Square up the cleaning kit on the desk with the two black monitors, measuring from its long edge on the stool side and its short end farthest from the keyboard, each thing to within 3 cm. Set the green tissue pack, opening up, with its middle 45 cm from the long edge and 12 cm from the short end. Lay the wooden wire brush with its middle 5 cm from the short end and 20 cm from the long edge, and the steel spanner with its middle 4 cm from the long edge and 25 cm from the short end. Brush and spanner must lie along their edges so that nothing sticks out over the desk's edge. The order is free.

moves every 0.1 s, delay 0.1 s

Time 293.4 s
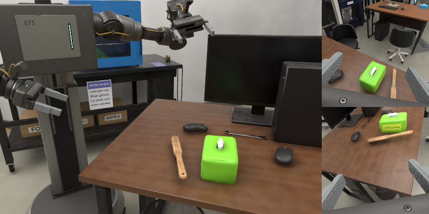C521 R421568435589543518518504402110e311574415 L533520478521535409403520486110e522531591

hold
R500498500 L500497500
R500492500e500492500 L500491500e500492500
R500483500e500483501 L500483500e500483500
R500476500e500476500 L499476500e500476500
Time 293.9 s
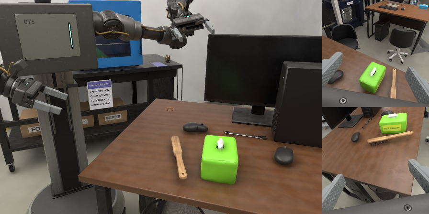C521 R421565434589543518518504402110e312571415 L533516478521535409403519486110e522527591

R499471501e501472497 L499471501e501473499
R499472500e501473497 L500472500e501474499
R500475500e501475498 L500475500e501475500
R500477500e501478499 L500478500e500477500
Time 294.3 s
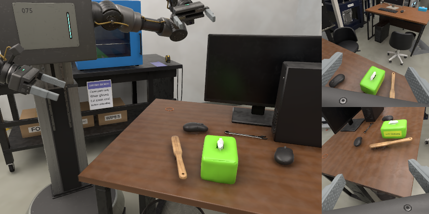C521 R421555435589543518518504402110e312562414 L533507478521535409403519486110e523519591

R500478500e500478500 L500478500e500478500
R500478500e500478501 L500478500e500478500
R500480500e499479502 L499480500e499479501
R500485500e498483505 L499485500e498483502
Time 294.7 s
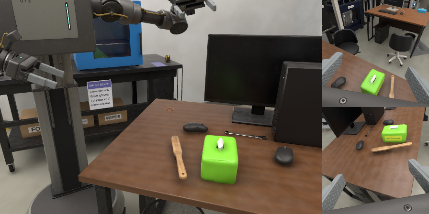C521 R421545435589543518518504402110e312551414 L533497478521535409403519486110e522508591

R500492500
hold
hold
hold
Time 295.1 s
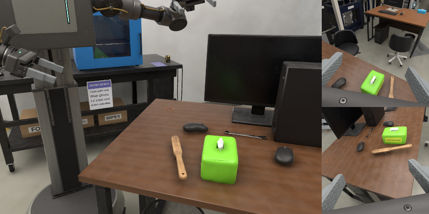C521 R421543435589543518518504402110e311549415 L533495478521535409403519486110e522506591

hold
hold
L499507499500500500460
L497518497501500501460
L495533494502501501460
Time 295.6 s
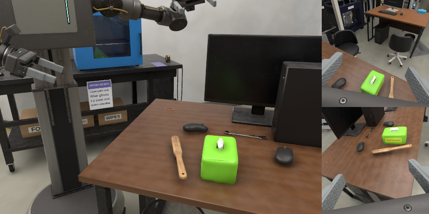C521 R421543435589543518518504402110e312549415 L532497478521535409403519486108e521507592

L493543491502501501462
L492551490502501502500
L490553489503502502500
L490553488503502502500e493516502
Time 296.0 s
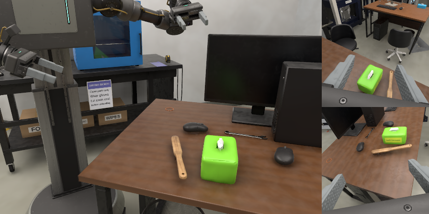C521 R421543435589543518518504402110e312549415 L530515474519538410402518487070e518515593

L490554487503501502500
L491554487503501502500
L491553486503501502500
L491553486504501503500
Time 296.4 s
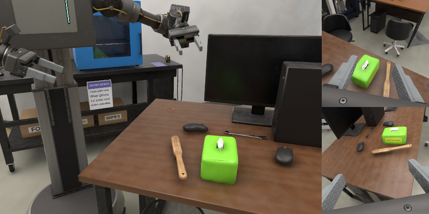C521 R421543435589543518518504402110e311549415 L526533470516542411402516490062e517520592

L490553485506501503500
L490554484509501504500
L490554484511501505500
L490553484511501505500
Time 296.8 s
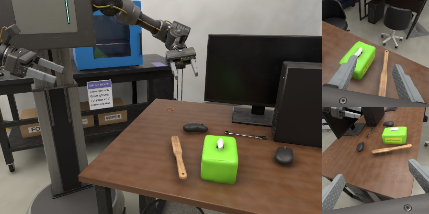C521 R421543435589543518518504402110e312549415 L522558463513552415401512493062e517530583

L489553484512501505500
L489552483512501505500
L489552482512501505500e494529462
L489551482512501505500e491529462
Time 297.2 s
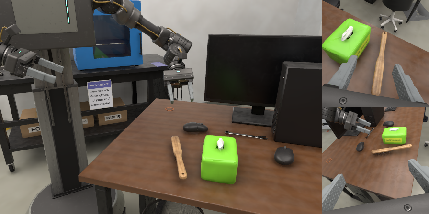C521 R421543435589543518518504402110e312549415 L518579456508565425400506495062e515541569

L490547482511501505500
L492536486508500504500
L494525491506500503500
L497513496
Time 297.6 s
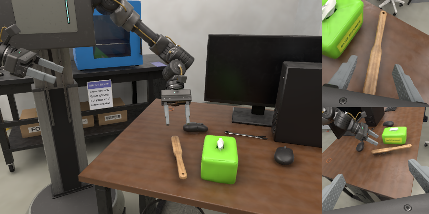C521 R421543434589543518518504402110e311549415 L514597450503575434400500497062e512549557

hold
hold
hold
hold
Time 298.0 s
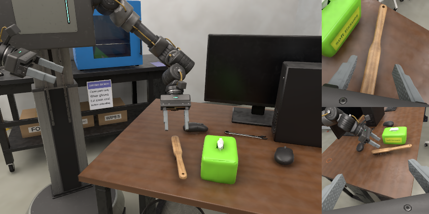C521 R421543435589543518518504402110e311549415 L513599449502576436400500497062e512550556

L500505497
L500511494
L500520488
L501526484
L501529483
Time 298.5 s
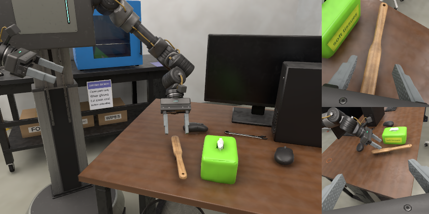C521 R421543435589543518518504402110e311549415 L513603447502576436400500497062e510552554

L501526485
L500522490
L500516494
L500510497
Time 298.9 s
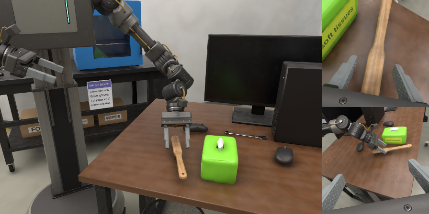C521 R421543435589543518518504402110e311549415 L514615440502576436400500497062e506557548

L500506498
hold
hold
L500500500
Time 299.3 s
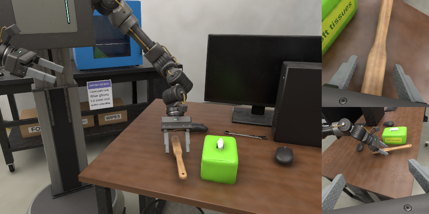C521 R421543435589543518518504402110e311549415 L514617439502576435400500497062e505558547

L500500500500500500460
L500500500500500500460
L500500500500500500460
L500500500500500500460
L500500500500500500460
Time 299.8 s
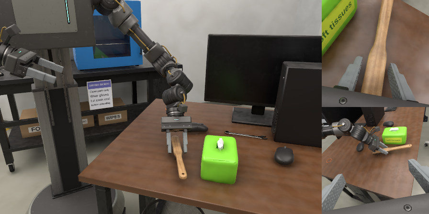C521 R421543435589543518518504402110e311549415 L514617439502576436400500497031e505558547

L500499500500500500469
hold
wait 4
L497494502
L493488504
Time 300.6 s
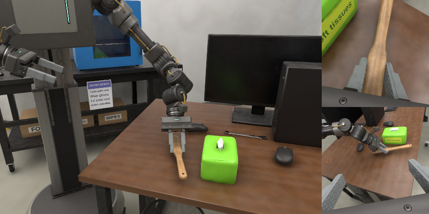C521 R421543435589543518518504402110e311549415 L514617439502576436400500497029e505558547

L483483508500502500500e500499510
L472480513500504500500
L461483518500507500500
L455487522500509500500
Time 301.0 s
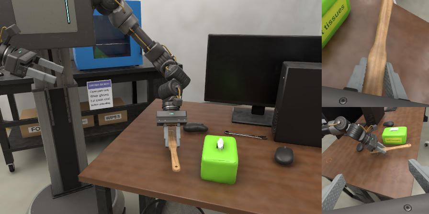C521 R421543435589543518518504402110e311549415 L506610443500577436400500500029e505557553

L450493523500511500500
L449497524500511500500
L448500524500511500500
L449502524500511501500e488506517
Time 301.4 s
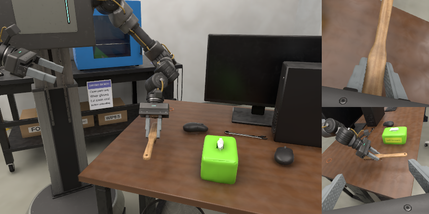C521 R421543435589543518518504402110e311549415 L489607452492577436401501513029e504557559

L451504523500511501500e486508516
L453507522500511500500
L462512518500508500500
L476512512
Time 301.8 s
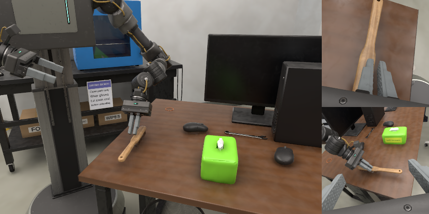C521 R421543435589543518518504402110e311549415 L467609463482577438404501529000e497560568

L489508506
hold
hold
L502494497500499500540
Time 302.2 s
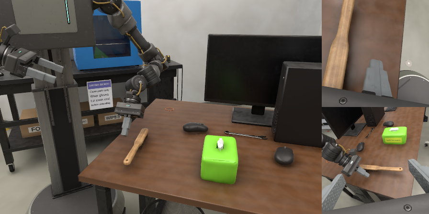C521 R421543435589543518518504402110e311549415 L463612465480577439405500531000e495561569

L506487493500498500540
L512478485500497500540
L518473477500495500540
L523475470500494500537
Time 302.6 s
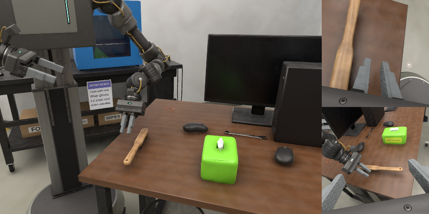C521 R421543435589543518518504402110e312549415 L466606461482576438404500527032e500559563

L525482468500494500500
L521489473500496500500
L514495482500497500500
L507498491
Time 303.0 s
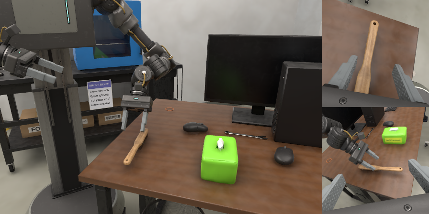C521 R421543434589543518518504402110e312549415 L474600449487576437402500521062e505558552

hold
hold
hold
L499505497
L499512493
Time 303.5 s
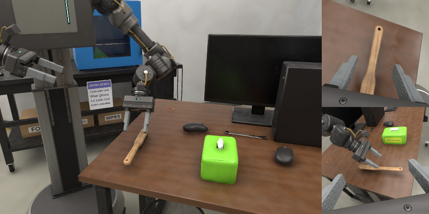C521 R421543435589543518518504402110e312549415 L475599448487576437402500520062e504558551

L498521488
L497527484
L497529483
L497526485
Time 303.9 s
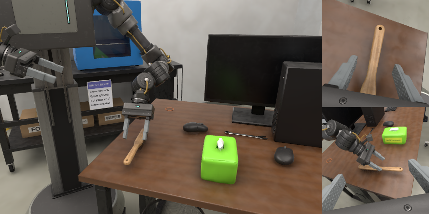C521 R421543435589543518518504402110e312549415 L474608442487576437402500520062e499563548

L498521490
L499516494
L500511497
L500507498
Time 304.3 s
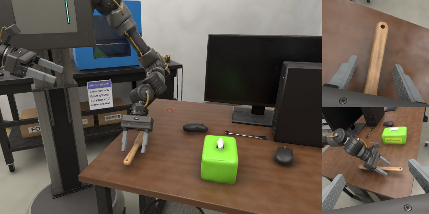C521 R421543435589543518518504402110e312549415 L474616439487576437402500520062e495566546

hold
hold
hold
L499500500500500500460
L500500500500500500460
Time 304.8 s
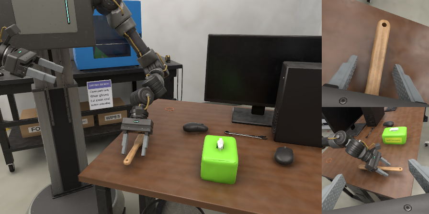C521 R421543435589543518518504402110e312549415 L474618438487576437402500520062e495566546

L500500500500500500460e497502500
L500500500500500500460
L499500500500500500464
hold
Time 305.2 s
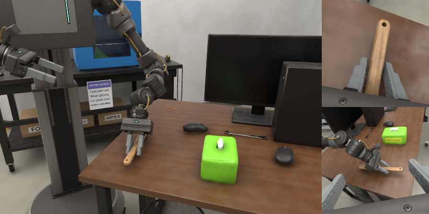C521 R421543435589543518518504402110e311549415 L474618438487576437402500520020e494566546

hold
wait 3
L497493501
L492486504500501500500
L479482509501504500500
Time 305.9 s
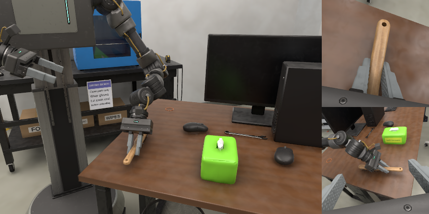C521 R421543435589543518518504402110e312549415 L473616438487576437402500520020e494566546

L466483514501506500500
L458493517500508500500
L460506516500507500500
L472514511500505500500
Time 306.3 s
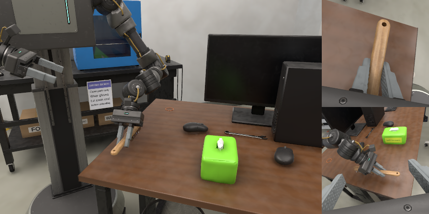C521 R421543435589543518518504402110e311549415 L460612444482576438404500528020e492567549

L485515506
L494512503
L498507501
L500503501
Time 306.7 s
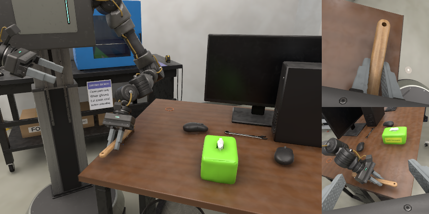C521 R421543435589543518518504402110e312549415 L454617446480576438405500531020e489569551

L500501501
L500500500501500500500
L500500500
hold
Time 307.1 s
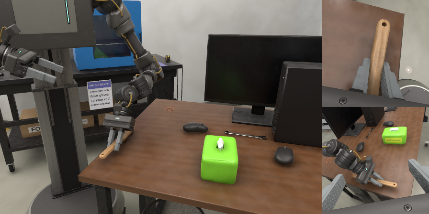C521 R421543435589543518518504402110e312549415 L454617446480577439405500531020e489569551

hold
L500500500500500500540
L500500500500500500540
L500500500500500500537
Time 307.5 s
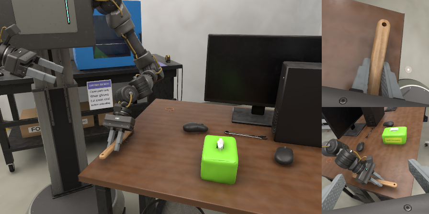C521 R421543435589543518518504402110e312549415 L454618446480577439405500531032e489569551

hold
hold
hold
hold
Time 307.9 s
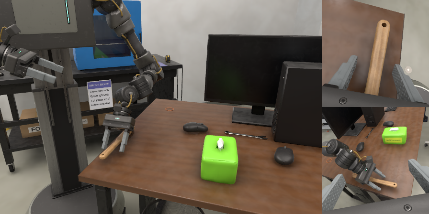C521 R421543435589543518518504402110e311549415 L454618446480577439405500531062e489569551

hold
L500495502e499500501
L501489504
L504477510
L508468514
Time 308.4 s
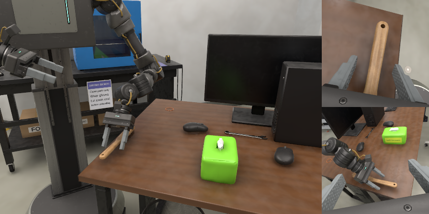C521 R421543435589543518518504402110e311549415 L454613448480577439405500531062e490568552

L517462515
L526462511500500500540
L538468501501500499540
L545477492501500499540
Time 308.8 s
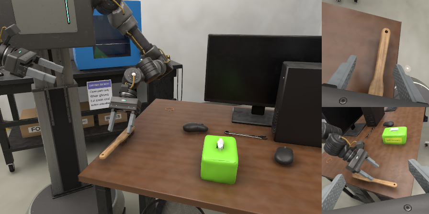C521 R421543435589543518518504402110e311549415 L464599452481577439405501531079e504559551

L551484486501500499531
L553487485501500499500
L554488485501500498500
L554489486501499498500
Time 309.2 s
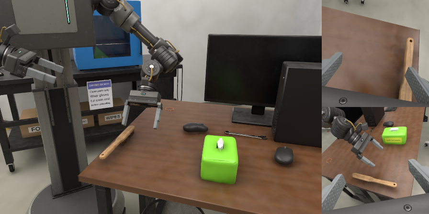C521 R421543435589543518518504402110e311549415 L485593446482578440405502531110e514549547

L555490487
L555491489500499498500e512485492
L556492491500499498500e511486492
L556494493e511485491
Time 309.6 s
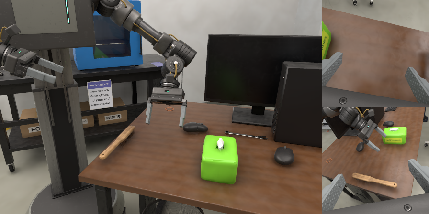C521 R421543435589543518518504402110e311549415 L504590442484578440405504530110e518544544

L557496495500499500500e511484492
L556498498500498500500e509485492
L556500502500498501500e508486493
L555502506499498502500
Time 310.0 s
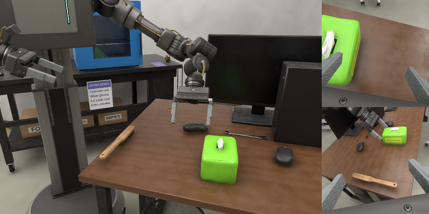C521 R421543435589543518518504402110e311549415 L530589440485578440404503528110e523536540

L553505510499498502500
L549507512499497502500
L539507512
L526506510499498501500
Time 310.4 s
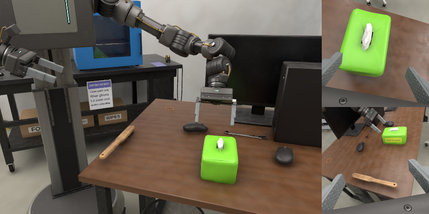C521 R421543435589543518518504402110e311549415 L547591443484577438403500526110e525532537

L513503506
hold
hold
hold
hold
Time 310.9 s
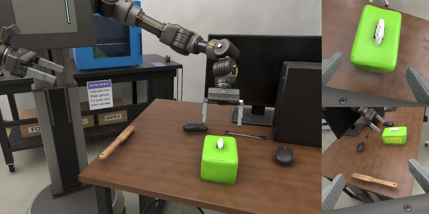C521 R421543435589543518518504402110e311549415 L552592445484577438403500524110e526530536

L499504497
L499508494
L497513490
L497516487
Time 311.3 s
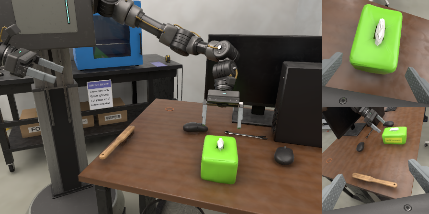C521 R421543435589543518518504402110e312549415 L552595443484577438403500524110e525531533

L497516487
L497513488
L497512491
L498510491
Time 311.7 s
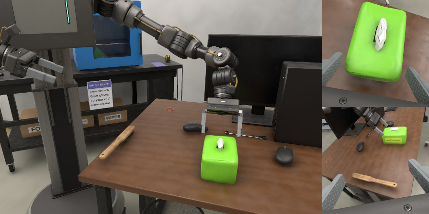C521 R421543435589543518518504402110e312549415 L550601438484577438403500524110e523533527

L499509492
L498509492
L498510493
L498509493
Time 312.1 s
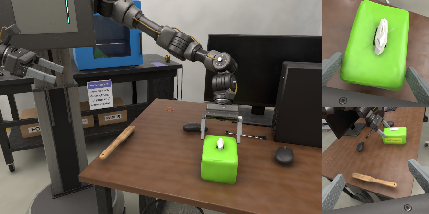C521 R421543435589543518518504402110e312549415 L550605435484577438403500524110e522533522

L498509492
L498508493
L499506494
L499505496e500497495
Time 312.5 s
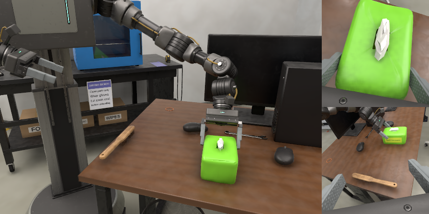C521 R421543435589543518518504402110e312549415 L549608432484577438403500524110e520534518

hold
hold
hold
L500500500500500500492
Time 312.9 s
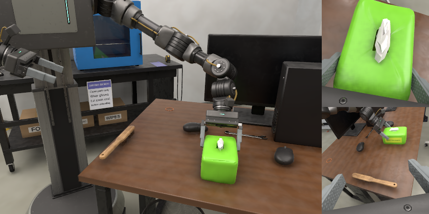C521 R421543435589543518518504402110e312549415 L549609432484577438403500524110e521533517

hold
hold
L499500500500500500492
hold
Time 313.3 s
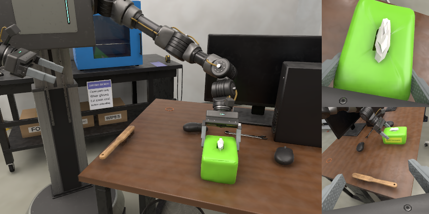C521 R421543435589543518518504402110e312549415 L549609432484577438403500524103e521533517

L500500500500500500492
hold
hold
L499492501
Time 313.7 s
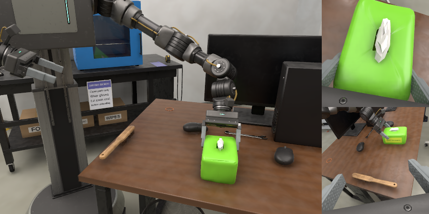C521 R421543435589543518518504402110e311549415 L549609432484577438403500524103e521533517

L496484503
L488474506
L479468512
L468471518
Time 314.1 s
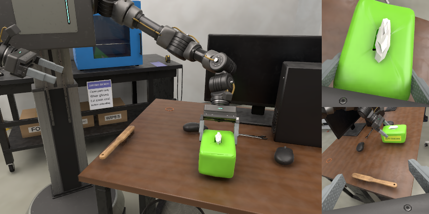C521 R422543434589543518518504402110e311549415 L546602433485577438403500524103e522533524

L459478523499501501500
L452488526499502501500
L451494528
L452498531500502501500
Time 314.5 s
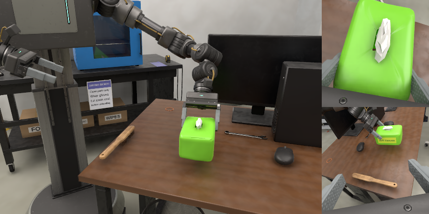C521 R421543435589543518518504402110e311549415 L527594445484577438403500525103e524535547

L454498534e495500542
L456499539500502500500e494497543
L460500542e495491544
L465500545499502501500
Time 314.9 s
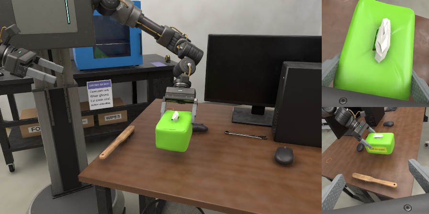C521 R421543435589543518518504402110e311549415 L510594460484577439404501527103e522534564

L469500548499502501500
L475500551
L480500553500501500500
L485500554500501500500
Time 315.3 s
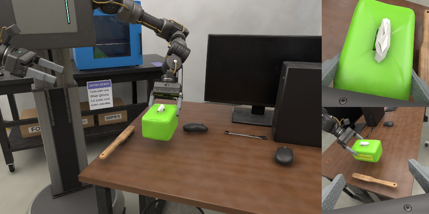C521 R421543435589543518518504402110e311549415 L500594481482577438404500528103e522521582

L488500556500502500500e513431518
L492501556e519426497
L495503556500502501500e521433479
L497508553
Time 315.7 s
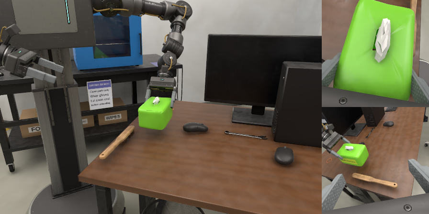C521 R421543435589543518518504402110e311549415 L497595503480577439405500530103e528494583

L500513549
L500521539
L500526529
L500525516
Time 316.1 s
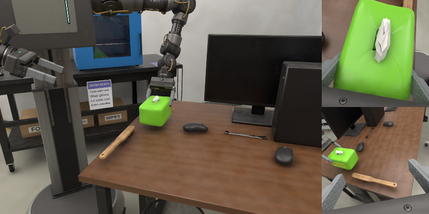C521 R421543435589543518518504402110e311549415 L497602519480577439405500531103e528492583

L500520507
L500513501
L500507500
hold
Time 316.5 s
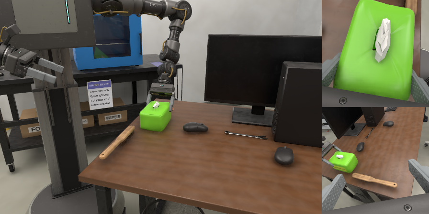C521 R421543435589543518518504402110e312549415 L497608521480577439405500531103e525499588

L499500500500501500500
L499500500
hold
L500500500
L500500500500500500510
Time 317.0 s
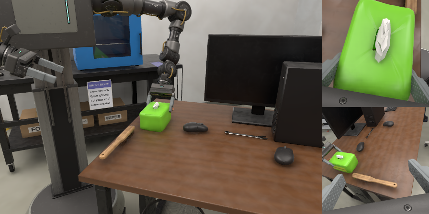C521 R421543435589543518518504402110e312549415 L497609521480576439405500532103e525499588

hold
hold
hold
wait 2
L501496503
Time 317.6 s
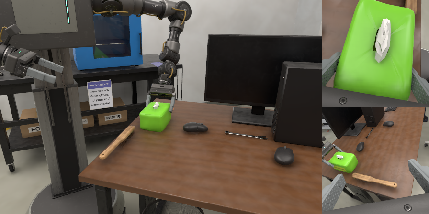C521 R421543435589543518518504402110e311549415 L497609521480576439405500532110e525499588

L502492507
L503486512
L504480515
L507473518500499500500
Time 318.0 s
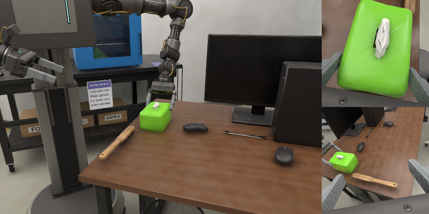C521 R421543435589543518518504402110e311549415 L498604525480576439405500532110e529491583

L510468518500498500492e511465471
L515469508498494499500
L520473493497489499500
L525482477496484499492
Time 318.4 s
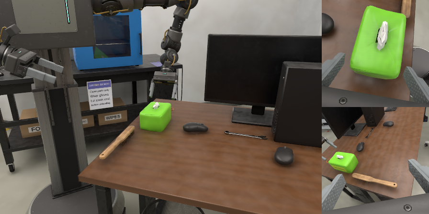C521 R421543434589543518518504402110e311549415 L503593529484576437403501526102e532479573

L529489466495481499500
L533494462495480499492
L534496464495480499500
L537498466495480499492
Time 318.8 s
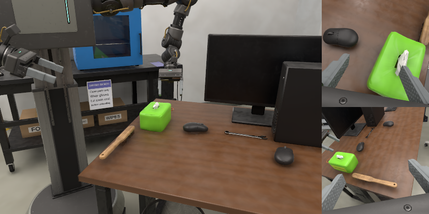C521 R421543435589543518518504402110e311549415 L513589518499573431400502504086e532479574

L538499468495481499500
L539501469496480499492
L539503472497480499500
L538504476498480500492
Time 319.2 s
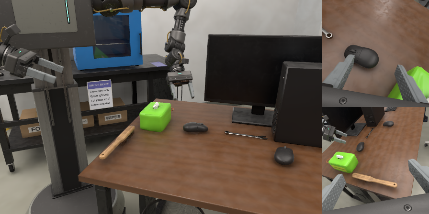C521 R421543435589543518518504402110e311549415 L530589503521568429404502473070e529489581

L536505481499480500500
L534506483500480501492
L534507484500479501500
L535508486501479501492
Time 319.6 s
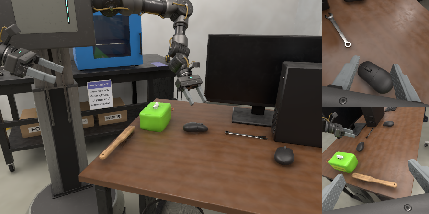C521 R421543435589543518518504402110e311549415 L544591495540567437415501448054e525504586

L535509487501480501500
L537510487501480501500
L537511488501480501500
L537512489501480501500
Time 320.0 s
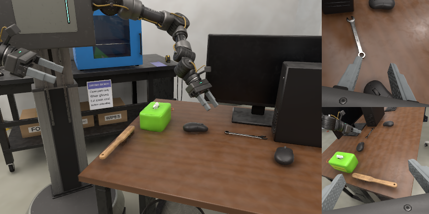C521 R421543435589543518518504402110e311549415 L559595489555568451433501426046e522521582

L538512490500479501500
L539513490500480501500
L537513491501481501500
L529511494501485501500
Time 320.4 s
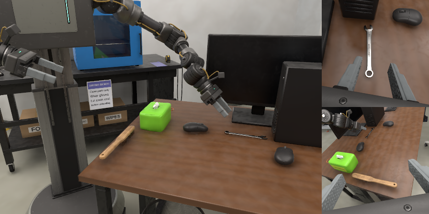C521 R421543435589543518518504402110e311549415 L574600485565569468456500410046e519536569

L520508496500489501500
L510504499
L503501500500498500500
hold
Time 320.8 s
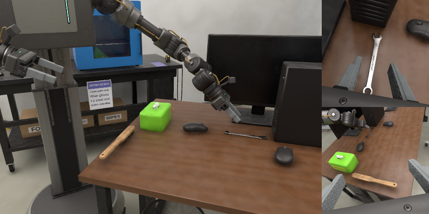C521 R421543434589543518518504402110e311549415 L581603483567570477468500405046e518539563

hold
hold
L504504499
L508510497
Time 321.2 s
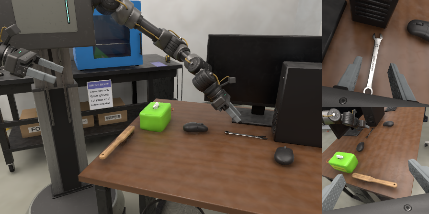C521 R421543435589543518518504402110e311549415 L582604483567570477468500405046e518540563

L514520495
L518527493
L519528493
L516525493
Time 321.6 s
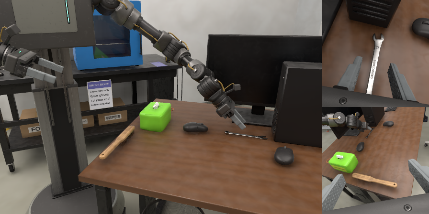C521 R421543435589543518518504402110e311549415 L588613480567570477468500405046e517543555

L511518496
L506511498
hold
hold
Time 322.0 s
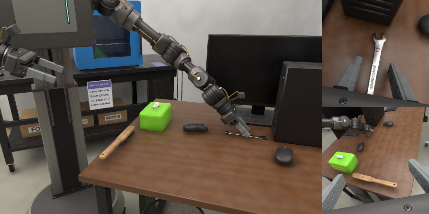C521 R421543435589543518518504402110e311549415 L592619479567570477468500405046e516546549

L500500500
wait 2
L500501500
L500502500
L500503500
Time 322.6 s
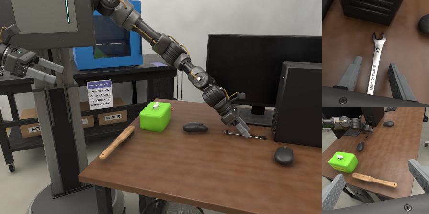C521 R421543435589543518518504402110e311549415 L592619479568570477468500405046e516546549

L499503500
L499504500
L500504500
L500503500
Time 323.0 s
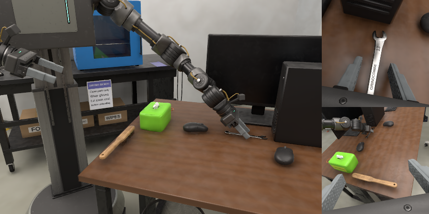C521 R421543435589543518518504402110e311549415 L591620479568570477468500405046e516546548

L500504500
L500506500
L501501500
hold
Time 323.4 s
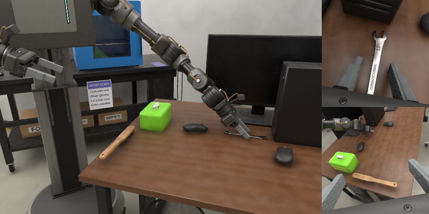C521 R421543435589543518518504402110e311549415 L591620479568570477468500405046e516546548

hold
hold
hold
hold
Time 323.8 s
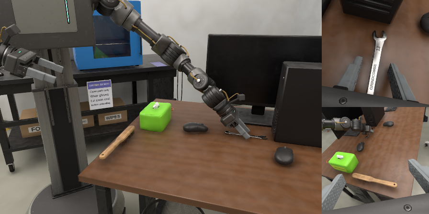C521 R421543435589543518518504402110e311549415 L592620479568570477468500405046e516546548

L500500500
L500500500500500500460
L500500500500500500460
L500500500500500500460
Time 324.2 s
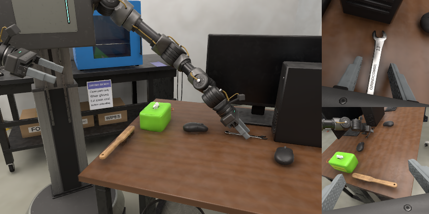C521 R421543435589543518518504402110e311549415 L592620479568570477468500405038e516546548

L500500500500500500462
hold
hold
hold
hold
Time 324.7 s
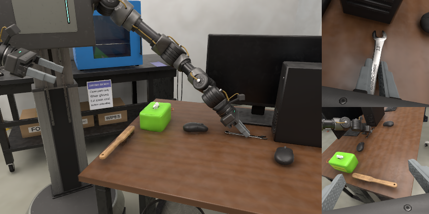C521 R421543435589543518518504402110e311549415 L591620479568570477468500405013e516546548

L498494498
L495487494
L487480484
L479478473
L472482464
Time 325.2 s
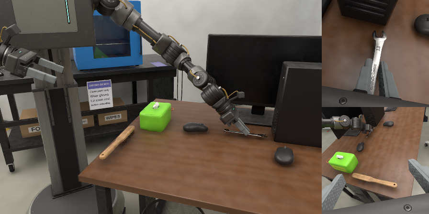C521 R422543435589543518518504402110e311549415 L588615475568570477468500405013e516545549

L467489458
L463495455
L462498455
L461499457
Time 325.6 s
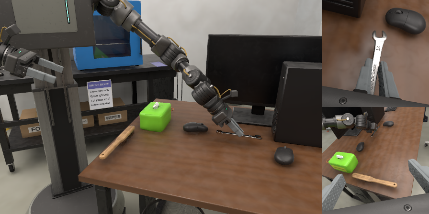C521 R421543435589543518518504402110e311549415 L574611458567570478468500405013e513549539

L460499459
L459499460
L457499460
L456500462e484508468
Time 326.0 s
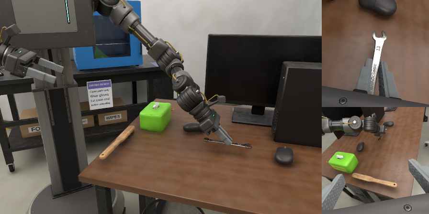C521 R421543435589543518518504402110e311549415 L558611442568570478468500405013e509552527

L454500463
L454500466
L453499467
L452500469
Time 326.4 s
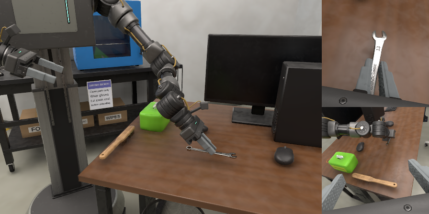C521 R421543435589543518518504402110e311549415 L539611428568570477468500405013e502554514

L451500470
L449500472
L448500473
L449502475
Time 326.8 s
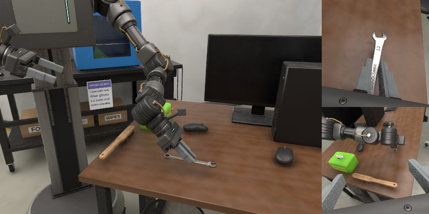C521 R421543435589543518518504402110e311549415 L519611416568570477468500405013e494554502

L450505476
L457511480
L465515483
L478517490
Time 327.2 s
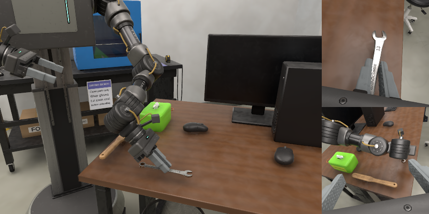C521 R421543435589543518518504402110e311549415 L500614408568570478469500405013e482554491

L488516495
L496512499
L498507500
L500503500
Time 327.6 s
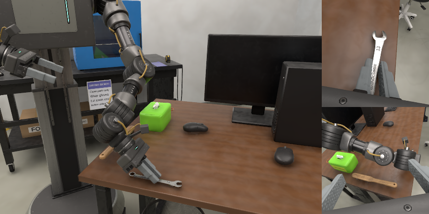C521 R421543435589543518518504402110e311549415 L496620405568570478468500405013e478555488

hold
hold
hold
L500500500500500500532
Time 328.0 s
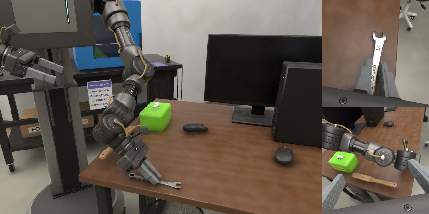C521 R421543435589543518518504402110e311549415 L496620405568570477468500405013e477555488

hold
hold
hold
hold
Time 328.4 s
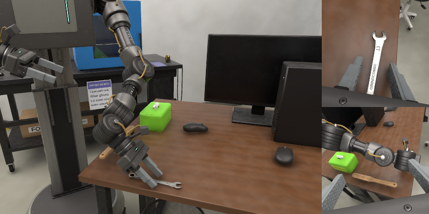C521 R421543435589543518518504402110e311549415 L496620405568570477468500405045e477555488

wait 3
L498495501
L495489502
L489477504
L483467506
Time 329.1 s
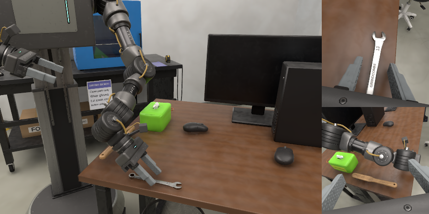C521 R421543435589543518518504402110e311549415 L494616406567570477468500405045e480555489

L480457507
L480451508
L484448508
L490449508
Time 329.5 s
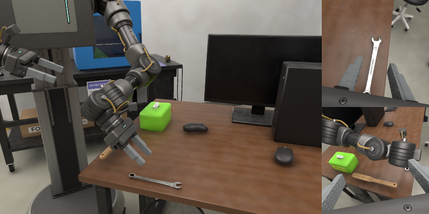C521 R421543435589543518518504402110e311549415 L486597409567570477468500405045e485552490

L495459506e511489496
L498471504
L499485502
hold
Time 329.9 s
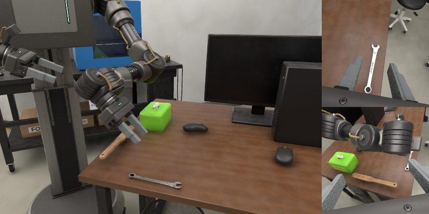C521 R421543435589543518518504402110e311549415 L485585411567570477468500405045e489549489

hold
hold
hold
hold
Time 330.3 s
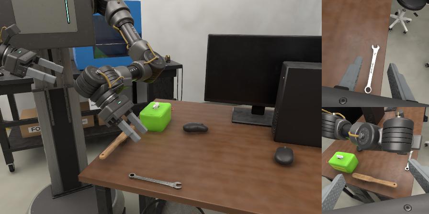C521 R421543435589543518518504402110e311549415 L485585411568570477468500405045e489549489

hold
hold
hold
hold
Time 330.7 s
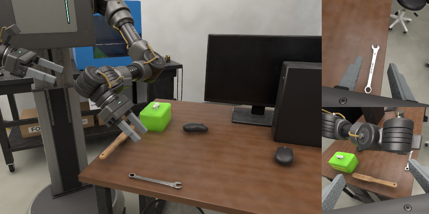C521 R421543435589543518518504402110e311549415 L485585411568570478468500405045e489549489

done
